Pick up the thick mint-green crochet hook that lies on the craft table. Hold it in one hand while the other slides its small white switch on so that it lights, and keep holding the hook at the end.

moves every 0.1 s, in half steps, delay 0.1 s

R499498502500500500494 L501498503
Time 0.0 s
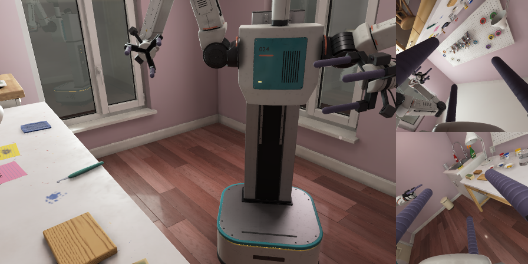C522 R454540516512507401405470486116e494455552 L573545421402507482513459410116e705505492

R492504491501502496500e495504482 L501498503494500498500
R479514474504508493488e489510457 L499498502486502498500
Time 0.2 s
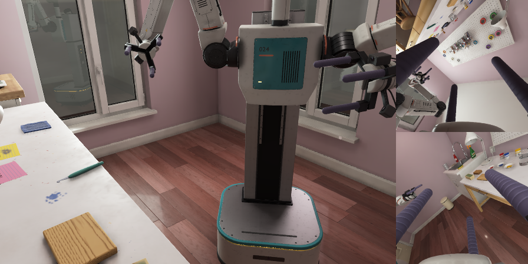C522 R454540516512507401405471487115e494455552 L573545421402507482513458410116e705505492

R461524452509514486500e489514442 L499498502478502497500
R447532435510520480494e495516437 L500498500470502495500
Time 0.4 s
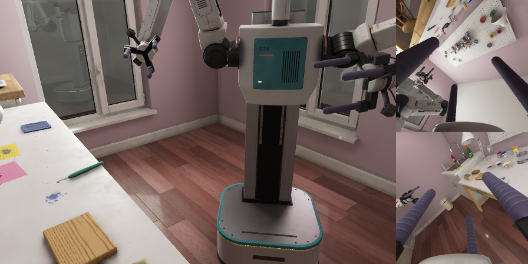C522 R451542512508509401404475490104e493456548 L573545421402507482512452413116e705506492

R443538429512524476500e500518439 L501498503464502493500
R443538427512524476494e507518439 L501498503464502493500
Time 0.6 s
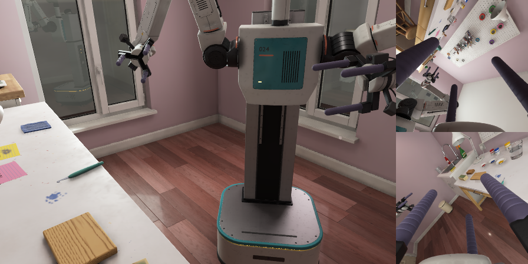C522 R444546504502513401402483496098e492457541 L573545421402507482510441420116e706507492

R445538428512524476500e512518437 L501498504464502495500
R448540427514526477494e519520435 L501498503464504495500
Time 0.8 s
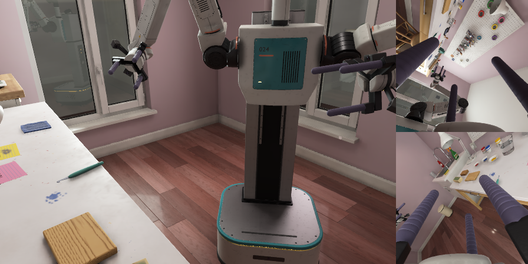C522 R438551496495517402400492504092e492459535 L573545421402507482508431428116e707508492

R451540430514526477500e525520435 L501500503464504493500
R455538431514524477494e529522436 L499498502464502493500
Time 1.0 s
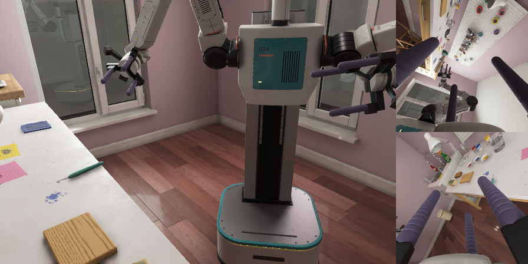C522 R433555487488523403401501513086e494461528 L573545421402507482506421439116e707509492

R458540434514524477500e535526436 L499498502464502493500
R463540438514526477495e541526437 L501498503466502494500
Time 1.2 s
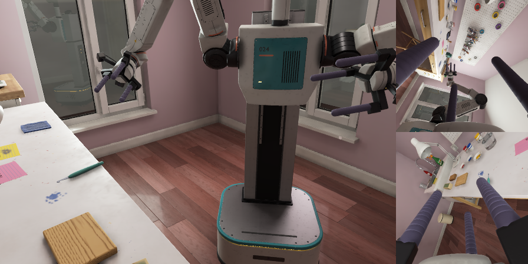C522 R428560480482529406403509521080e496464522 L573545421402507482503413450116e708510492

R467538439516526478500e545528439 L501496503466502495500
R473538441516526478494e546528441 L501498503464502495500
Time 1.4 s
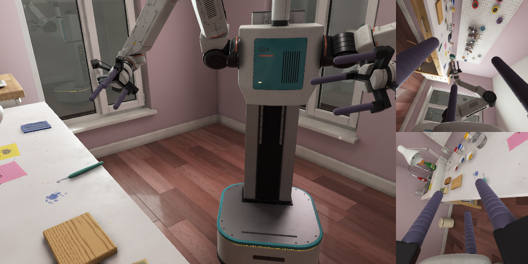C522 R424565473477536410406516531075e499467515 L573545421402507482500408462116e708512492

R478538445516526478500e547532446 L501500503464504493500
R480538450515524480494e547532450 L499498504464504493500
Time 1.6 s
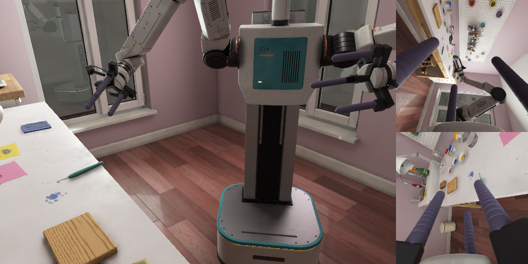C522 R421569466472543414411522540069e504470509 L573545421402507482498403475116e709513492

R484536453515524480500e546532456 L499496502464502493500
R489536457517526480495e546530460 L501496503464502493500
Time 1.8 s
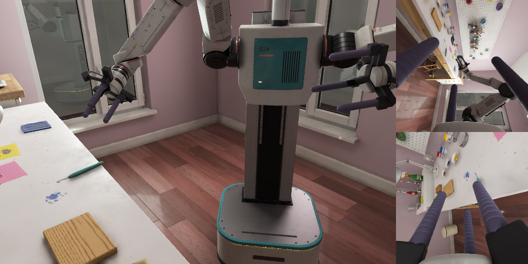C522 R419573460468550420417526549063e508473504 L573545421402507482495401489116e709514492

R494534460517526480500e543528465 L501498504464502493500
R499536462517524480500e536526472 L501500504466502495500
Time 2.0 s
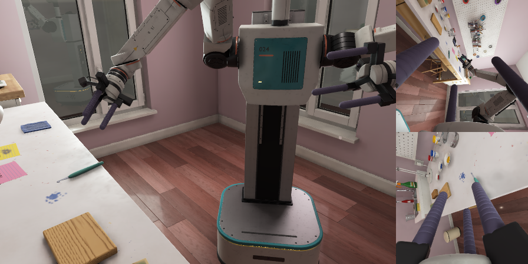C522 R418578455465558426424529559058e513476500 L573545421402507482492400502116e710515492

R502536467517524480500e530524478 L499498502466502495500
R506534468517526480500e526520483 L499498502464504493500
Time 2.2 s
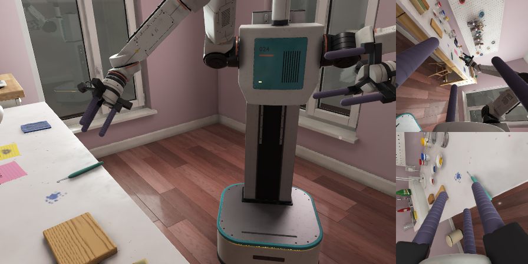C522 R418582451464565433432531567058e517478497 L573545421402507482490402516116e710517492

R511534472517526480500e513508492 L499496502464504493500
R516532476516526482500e496494505 L499498502464502493500
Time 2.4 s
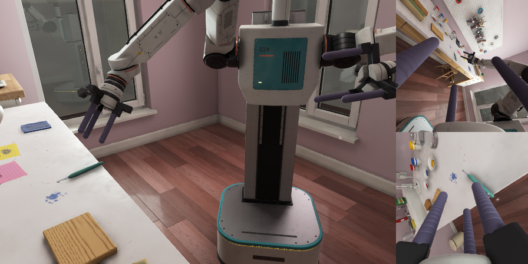C522 R419586447463572441442531575058e520480496 L573545421402507483488405529116e711518492

R516528482514524483500 L499498504468502494500
R515522486512520487500e493500502 L499498504474502496500
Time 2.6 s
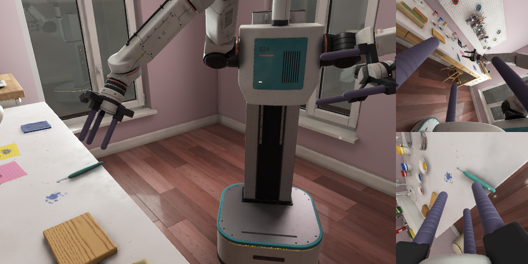C522 R421589444463578449452530582058e519480496 L573545421402507482486410542116e711519492

R512516489509514490500e491500501 L499498502480502498500
R510510495506510494500e494500500 L499498502486500498500
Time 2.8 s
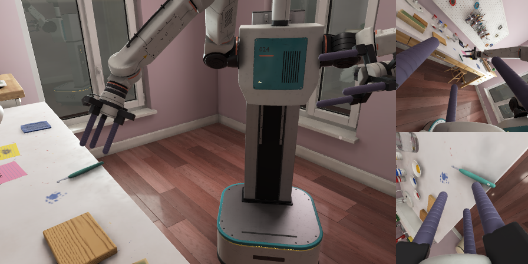C522 R422592443463581455459528587058e519479497 L573545421402507482485415550116e711520492

R506506500504506495500e497502497 L499498502492500498500
L501496504496500499500
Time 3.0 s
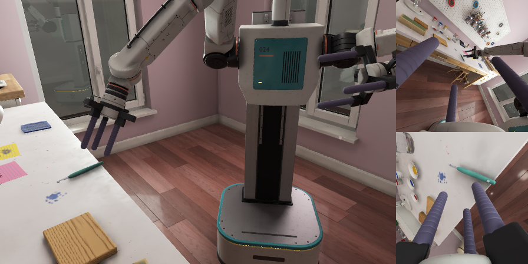C522 R423593442463583458462528588058e518479497 L573545421402507482484417554116e712521491

hold
L499498502
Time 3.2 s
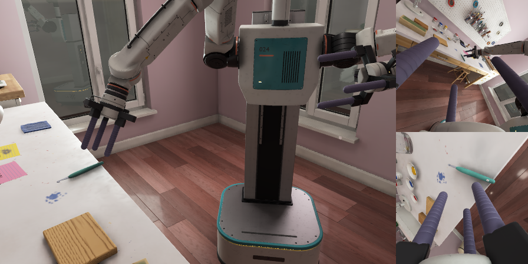C522 R423593442464583459463528589058e518479497 L573545421402507482484418555116e712521492

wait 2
L499498504
L498496506
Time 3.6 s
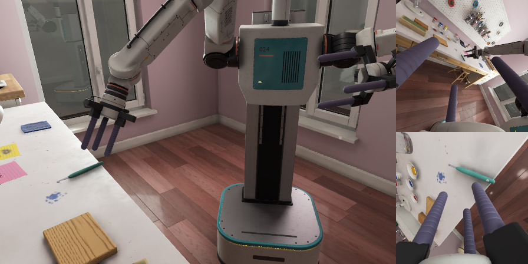C522 R423593442464583459463528589058e518479497 L573545421402507482484418555116e712521492

hold
hold
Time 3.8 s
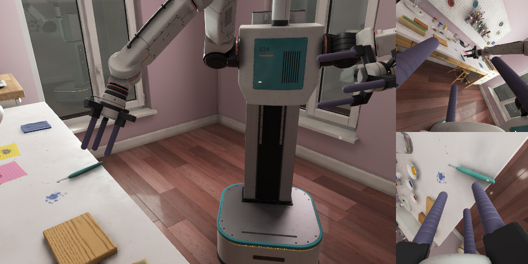C522 R423593442464583459463528589058e518479497 L573545421402507482484418555116e712521492

R499500504500500500493
R487504502
R472508502500500500485
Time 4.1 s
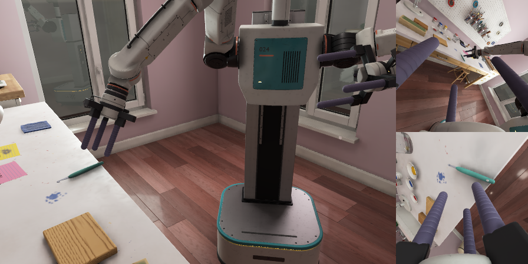C522 R423593442464583459463528589058e518479497 L573545421402507482484418555116e712521492

R458516499
R452524499500500500493
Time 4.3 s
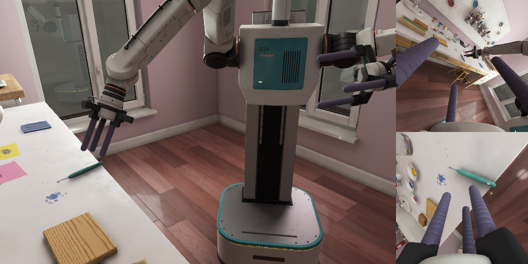C522 R420594442464584459463527589043e515480496 L573545421402507482484418555116e712521492

R456532499
R464536495500500500492e458532480
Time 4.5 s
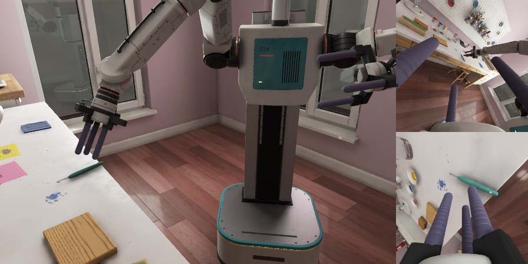C522 R415597442464584459463527589036e510481495 L573545421402507482484418555116e712521492

R475536494e469532480
R485530495e478526484
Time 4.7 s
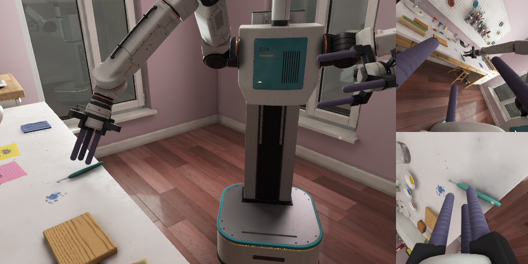C522 R411601441464584459463527589028e505484493 L573545421402507482484418555116e712521492

R493524496e483520488
R494520498e489518488
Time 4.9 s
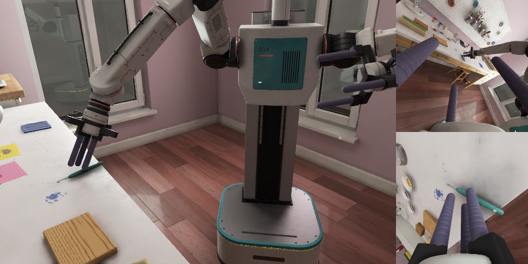C522 R409605440464584459463527589028e502487492 L573545421402507482484418555116e712521492

R496514499
R498510499
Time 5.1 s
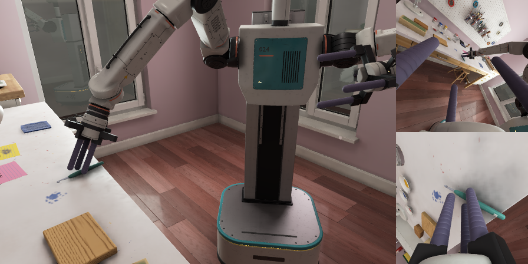C522 R408607440464584459463527589028e501489491 L573545421402507482484418555116e712521492

R500506500
R500504500500500500490
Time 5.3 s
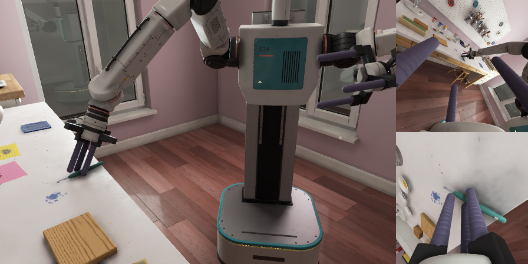C522 R408608440464584459463527589028e500489490 L573545421402507482484418555116e712521492

R500504500500500500490
R500504500500500500490
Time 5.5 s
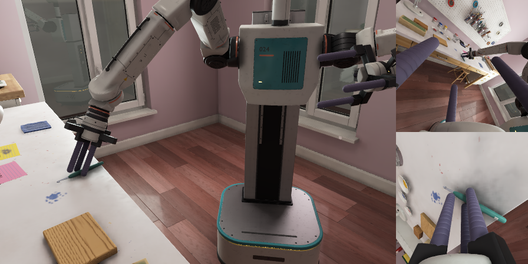C522 R408608440464584459463527589028e500489490 L573545421402507482484418555116e712521492

R497504501500500500477
hold
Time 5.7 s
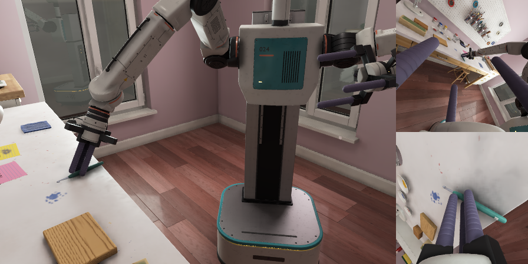C522 R408609439464584459463527589018e500490490 L573545421402507482484418555116e712521492

hold
R499500502
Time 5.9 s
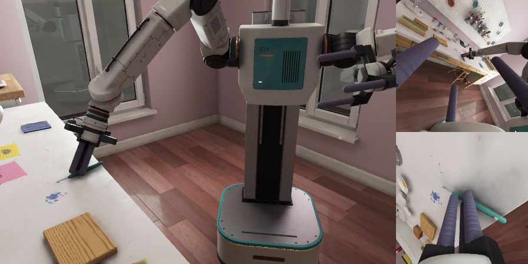C522 R408609439464584459463527589015e500490490 L573545421402507482484418555116e712521492

R503488505
R506474508
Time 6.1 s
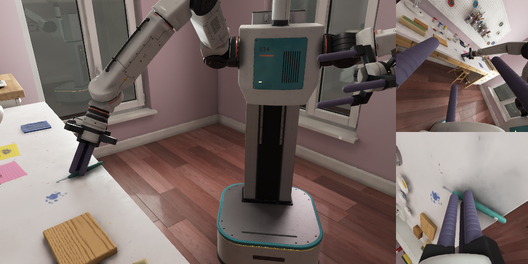C522 R408609439464584459463527589015e500490490 L573545421402507482484418555116e712521492

R509456511
R510448514e527478513
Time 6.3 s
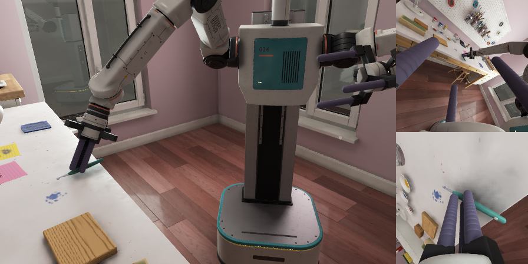C522 R409605440464584459463527589015e501488492 L572545421402507482484418555116e712521492

R509456511e525484508
R506472508e516492503
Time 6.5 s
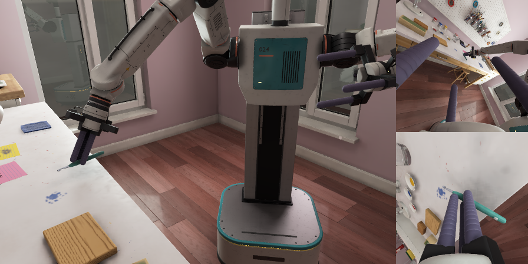C522 R410600442464584459463527589015e504485493 L573545421402507482484418555116e712521492

R501486504
hold
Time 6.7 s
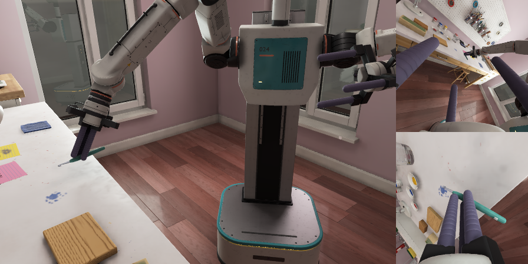C522 R411597442464584459463527589015e506483494 L573545421402507482484418555116e712521492

hold
hold
R513478498495500496500 L487500502500504494486
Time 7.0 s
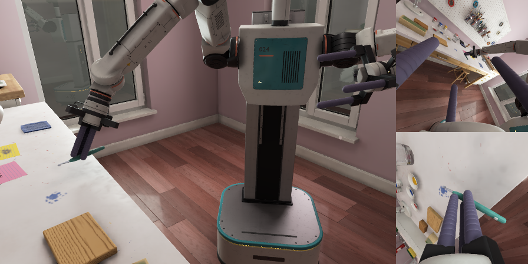C522 R410597442464584459463527589015e506483494 L573545421402507482484418555116e712521492

R528458490490498491500 L468504500499508489471
R547442484486496485500 L449506501499514483500
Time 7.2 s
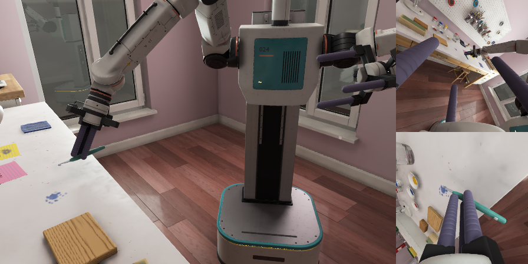C522 R411596442465584458463529588015e507481496 L572545421402509483483418555116e711519491

R566440477483494480500e517460539 L437510499498516479460
R579442470483494480500e524464537 L429510500499518477500
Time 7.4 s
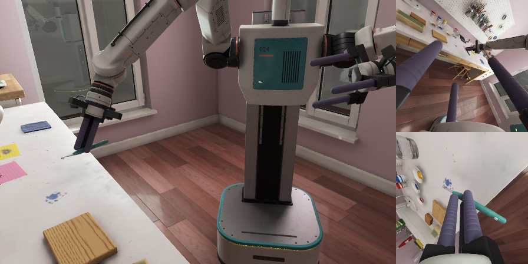C522 R416589440469583453464535586015e508477500 L566546421402514488481419556089e705514487

R586452467483494480500e522468536 L427514500499518477486
R591462464485494481500e519472533 L425514499499518477500
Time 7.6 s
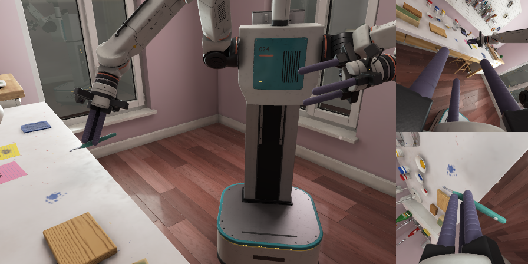C522 R425583436476582447465543583015e511472505 L559547421403523495478421558072e696506481

R595468465487492481500e518476529 L422516500498518479486
R597474466487494481500e517482524 L422518502498518479500
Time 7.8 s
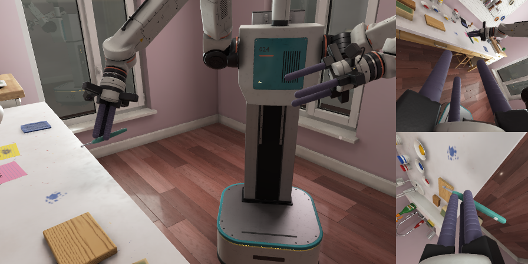C522 R435579432483580442467550580015e513469509 L550549420405532502476423559058e685499477

R597480466487494481500e514486523 L423522505500518479486
R597484466486494483500e508488519 L424522507500518479500
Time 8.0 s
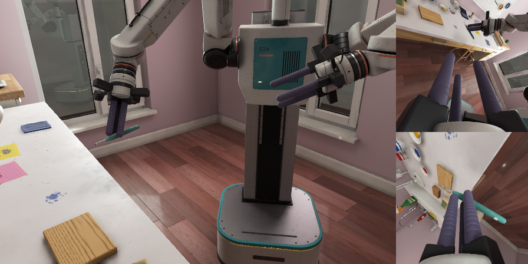C522 R445576428490578438468556576015e516466512 L541551420408539509474426562044e673495473

R597486466486494483500e506490514 L426526508498518479500
R597490466487494481500e503494509 L429528511498518479500
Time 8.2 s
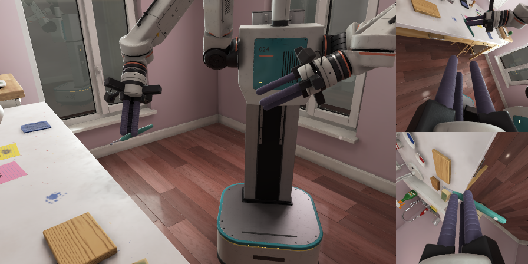C522 R456575424496575434471562573015e518464515 L533554421413546516473428563030e661492469

R597494466487494481500e498496506 L431532514500518479500
R599496466487494481500e495498503 L434536517500518481500
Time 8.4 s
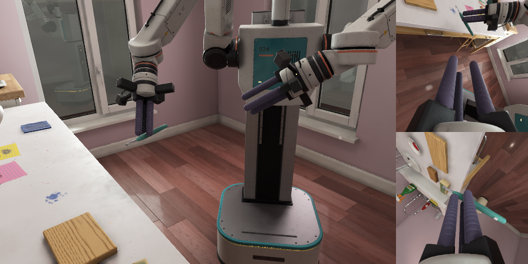C522 R466574420502572431474567569015e519463517 L525557422418554521471430566030e649491467

R597498466489492482500e492502499 L441538521500518481500
R583498470491492482500e489504494 L453536521501516484500
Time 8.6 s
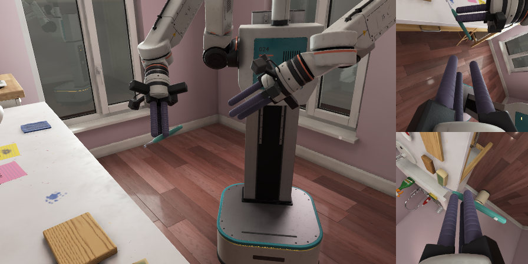C522 R477573416508569428477572566015e519463518 L517561423425560527471432568030e637492466

R568498478490494484500e488506490 L465530518500514487500
R551498485491496489500 L477524514499510491500
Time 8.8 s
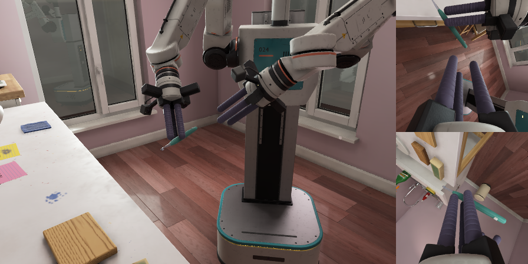C522 R486574413515566426480575563015e519463518 L511566425431565533471434569030e628494465

R535500490494498492500 L486516512500506494500
R520498496 L496506507
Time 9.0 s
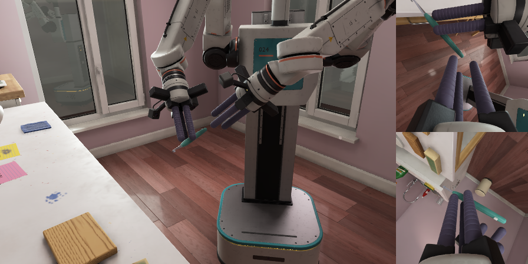C522 R492574411519562424483578560015e518463517 L508569427435567535471435571030e623496465

hold
L504496501500500500500
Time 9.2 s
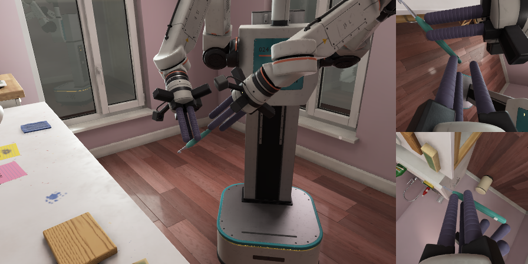C522 R494574410520561423484579559015e517463517 L507570428437568536471435571030e621497465

hold
hold
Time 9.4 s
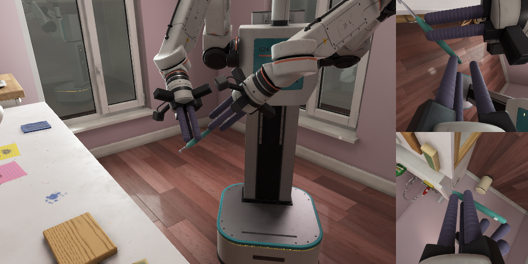C522 R495574410520561423484579559015e517463517 L508570428437568536471435571030e621497465

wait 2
L504498501
hold
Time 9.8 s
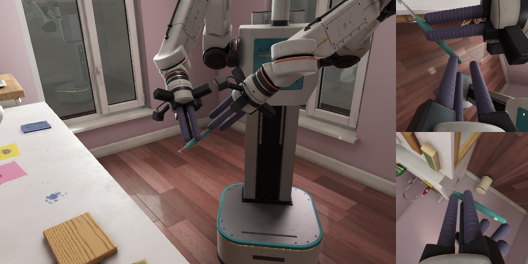C522 R494574410520561423484579559015e517463517 L507570428437568537471435571030e621497465

L504498501
hold
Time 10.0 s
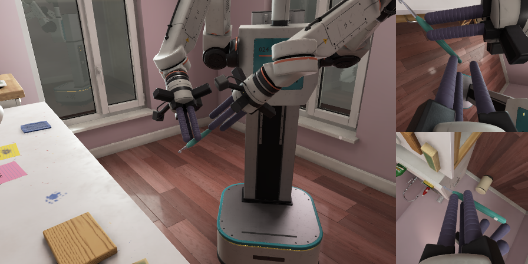C522 R494574410520561423484579559015e517463517 L508570427437568536471435571030e621497465

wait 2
L496508507497504501500
L488520511497508501500
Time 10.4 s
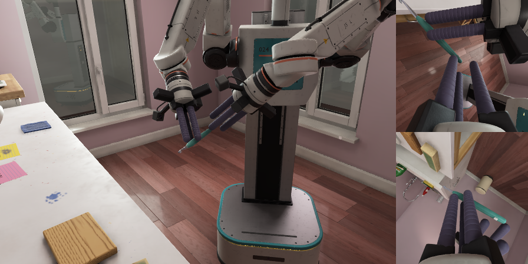C522 R494574410520561423484579559015e517463517 L508570427437568536471435571030e621497465

L482526515497508501500
L481524515
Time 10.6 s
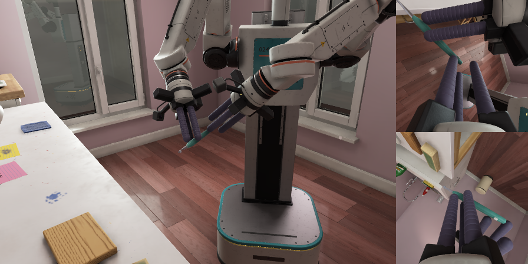C522 R495574410520561423484579559015e517463517 L506572428437568538474436572030e619499464

L488512511500500500500
R503496503 L496504505
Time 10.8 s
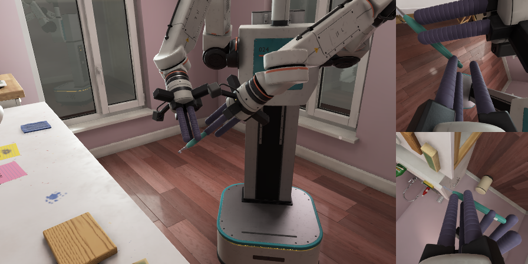C522 R494574410520561423484579559015e517463517 L504575430438568538475436573030e617500463

hold
L503498503
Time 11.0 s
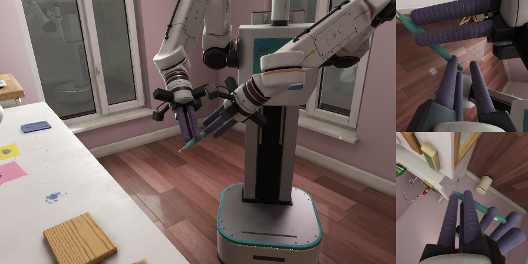C522 R494574410520561423484579559015e517463517 L503576430438568538475436573030e617501463

L503498503500500500482
hold
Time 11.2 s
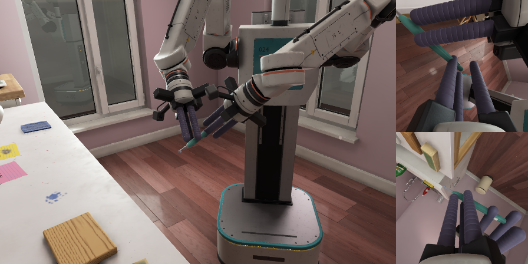C522 R495574410520561423484579559015e517463517 L503576430438568538475436573030e617501463

hold
hold
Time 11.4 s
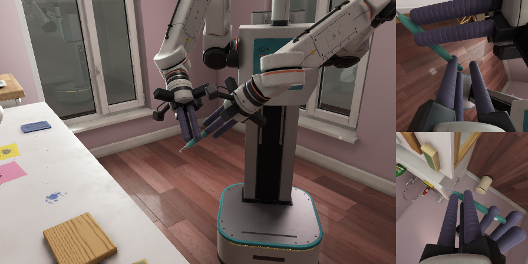C522 R495574410520561423484579559015e517463517 L503576430438568538475436573021e617501463

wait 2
L502498501500500500497
L501496498503496499500
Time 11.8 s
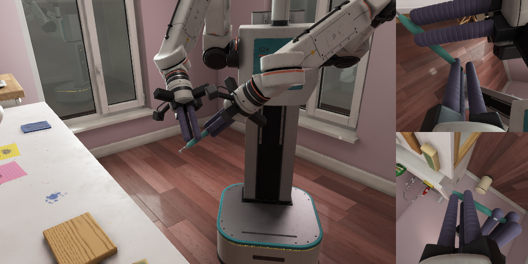C522 R495574410520561424484579559015e517463517 L503576430438568538475436573015e617501463

L499496497505494497500
L497496495510488495500
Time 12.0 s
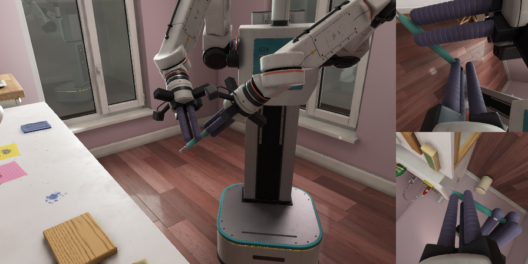C522 R494574410520561423484579559015e517463517 L503576430438568538474436572015e617501463

L497496495513484492500
L497496495516482490500
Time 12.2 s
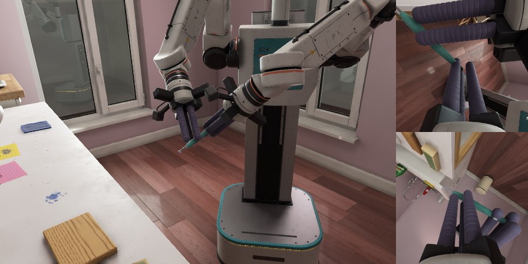C522 R494573409520561423484579559015e517463517 L503576430438568539470434569015e616501464

L497496497516480490500
L499496497513482492500
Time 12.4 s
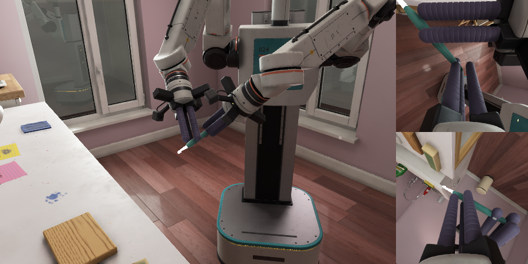C522 R494573409520561423484579559014e517463517 L503576430438568539464431563015e615501464

L501496498511486493505
L503498499
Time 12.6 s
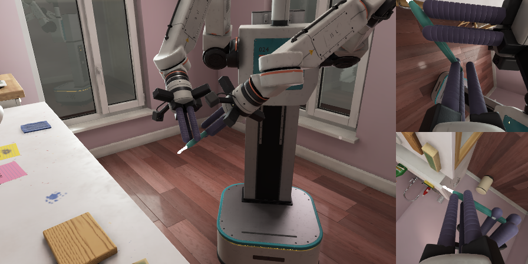C522 R494574409520561423484579559014e517463517 L502575430438568539458429557016e614500464

L506500502
hold
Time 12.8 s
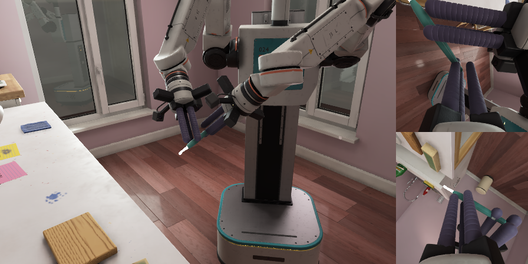C522 R494574409520561423484579559014e517463517 L502575430438568539456429554016e614500465

hold
hold
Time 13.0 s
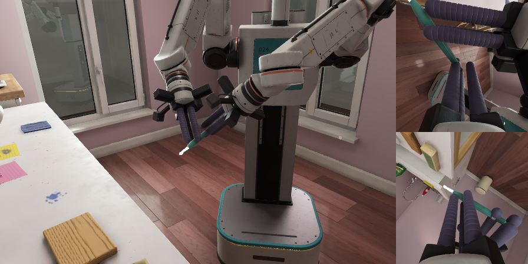C522 R495574410520561423484579559014e517463517 L502575430438568539455429554016e615499465

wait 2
L504498499501498498518
hold
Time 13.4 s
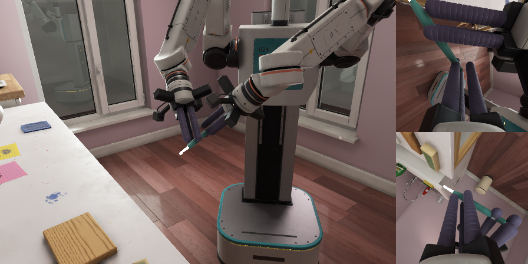C522 R495574410520561423484579559015e517463517 L502575430438568539455429554016e615499465

hold
hold
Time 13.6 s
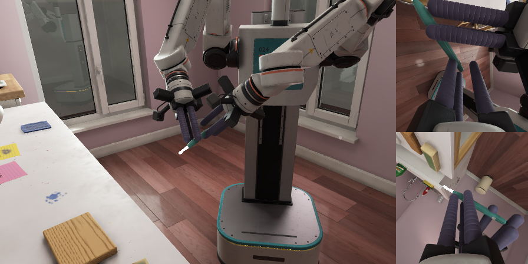C522 R495574410520561423484579559014e517463517 L503575430438568538455429554034e614499465

L509490499500498500506
L519478492
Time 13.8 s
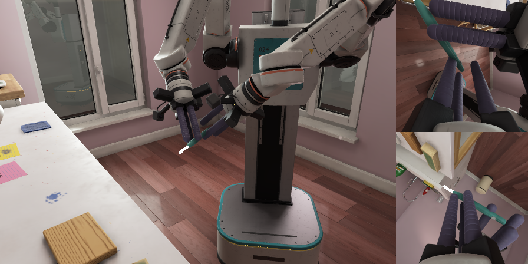C522 R495574410520561423484579559014e517463517 L503575430438569538454429553039e614499465

L533462481500500500512
L548450475
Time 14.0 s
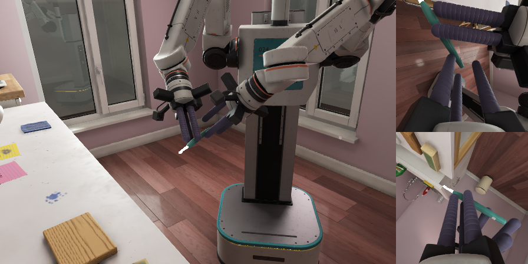C522 R494574410520561423484579559014e517463517 L505573428438569538454429553045e616498465

L553444473500500500508
L548446473
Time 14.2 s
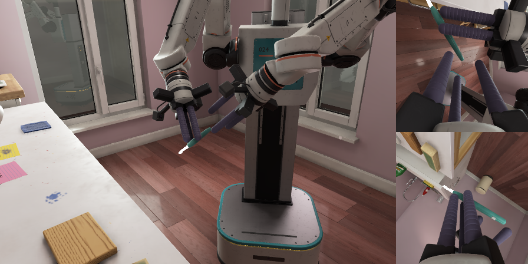C522 R494574410520561423484579559014e517463517 L511567425438569538454429553057e619496465

L538458479
L527470488
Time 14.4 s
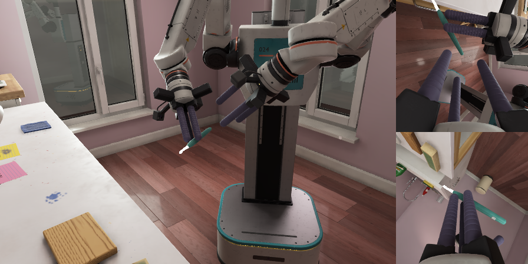C522 R495573410520561423484579559014e517463517 L516561422438569538454429553060e623495466

L516482495
L506492500
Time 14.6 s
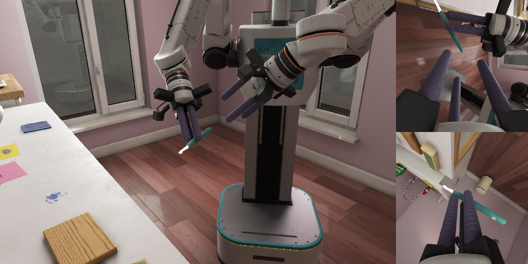C522 R495574410520561423484579559014e517463517 L518559420438569538454429553060e625494466

hold
hold
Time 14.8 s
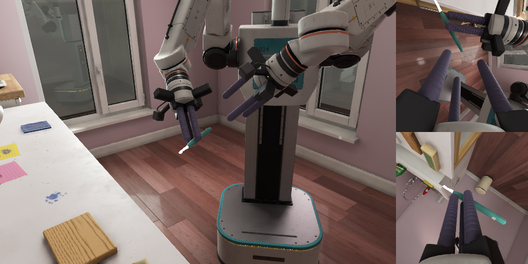C522 R495574410520561423484579559014e517463517 L518558420438569538454429553060e625494466

hold
hold
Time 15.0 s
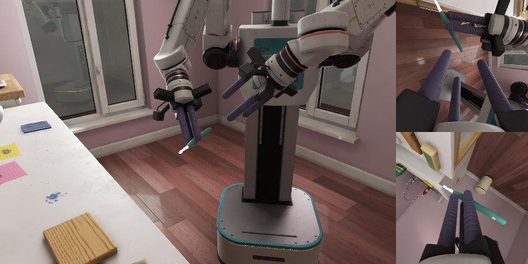C522 R495574410520561423484579559014e517463517 L518558420438569538454429553060e625494466

hold
hold
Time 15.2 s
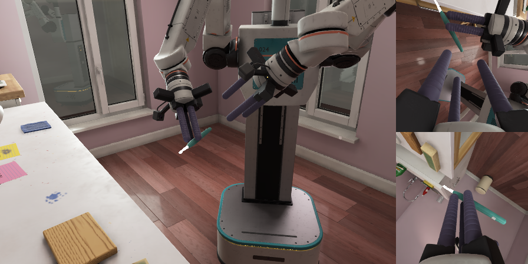C522 R495574410520561423484579559014e517463517 L518558420438569538454429553060e625494466

hold
hold
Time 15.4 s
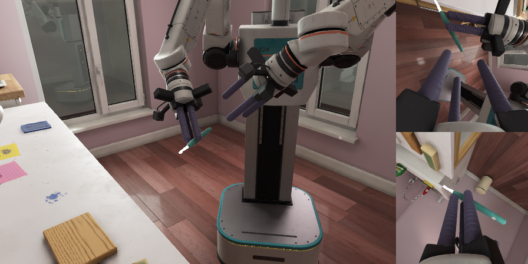C522 R495574410520561423484579559014e517463517 L518558420438569538454429553060e625494466

done
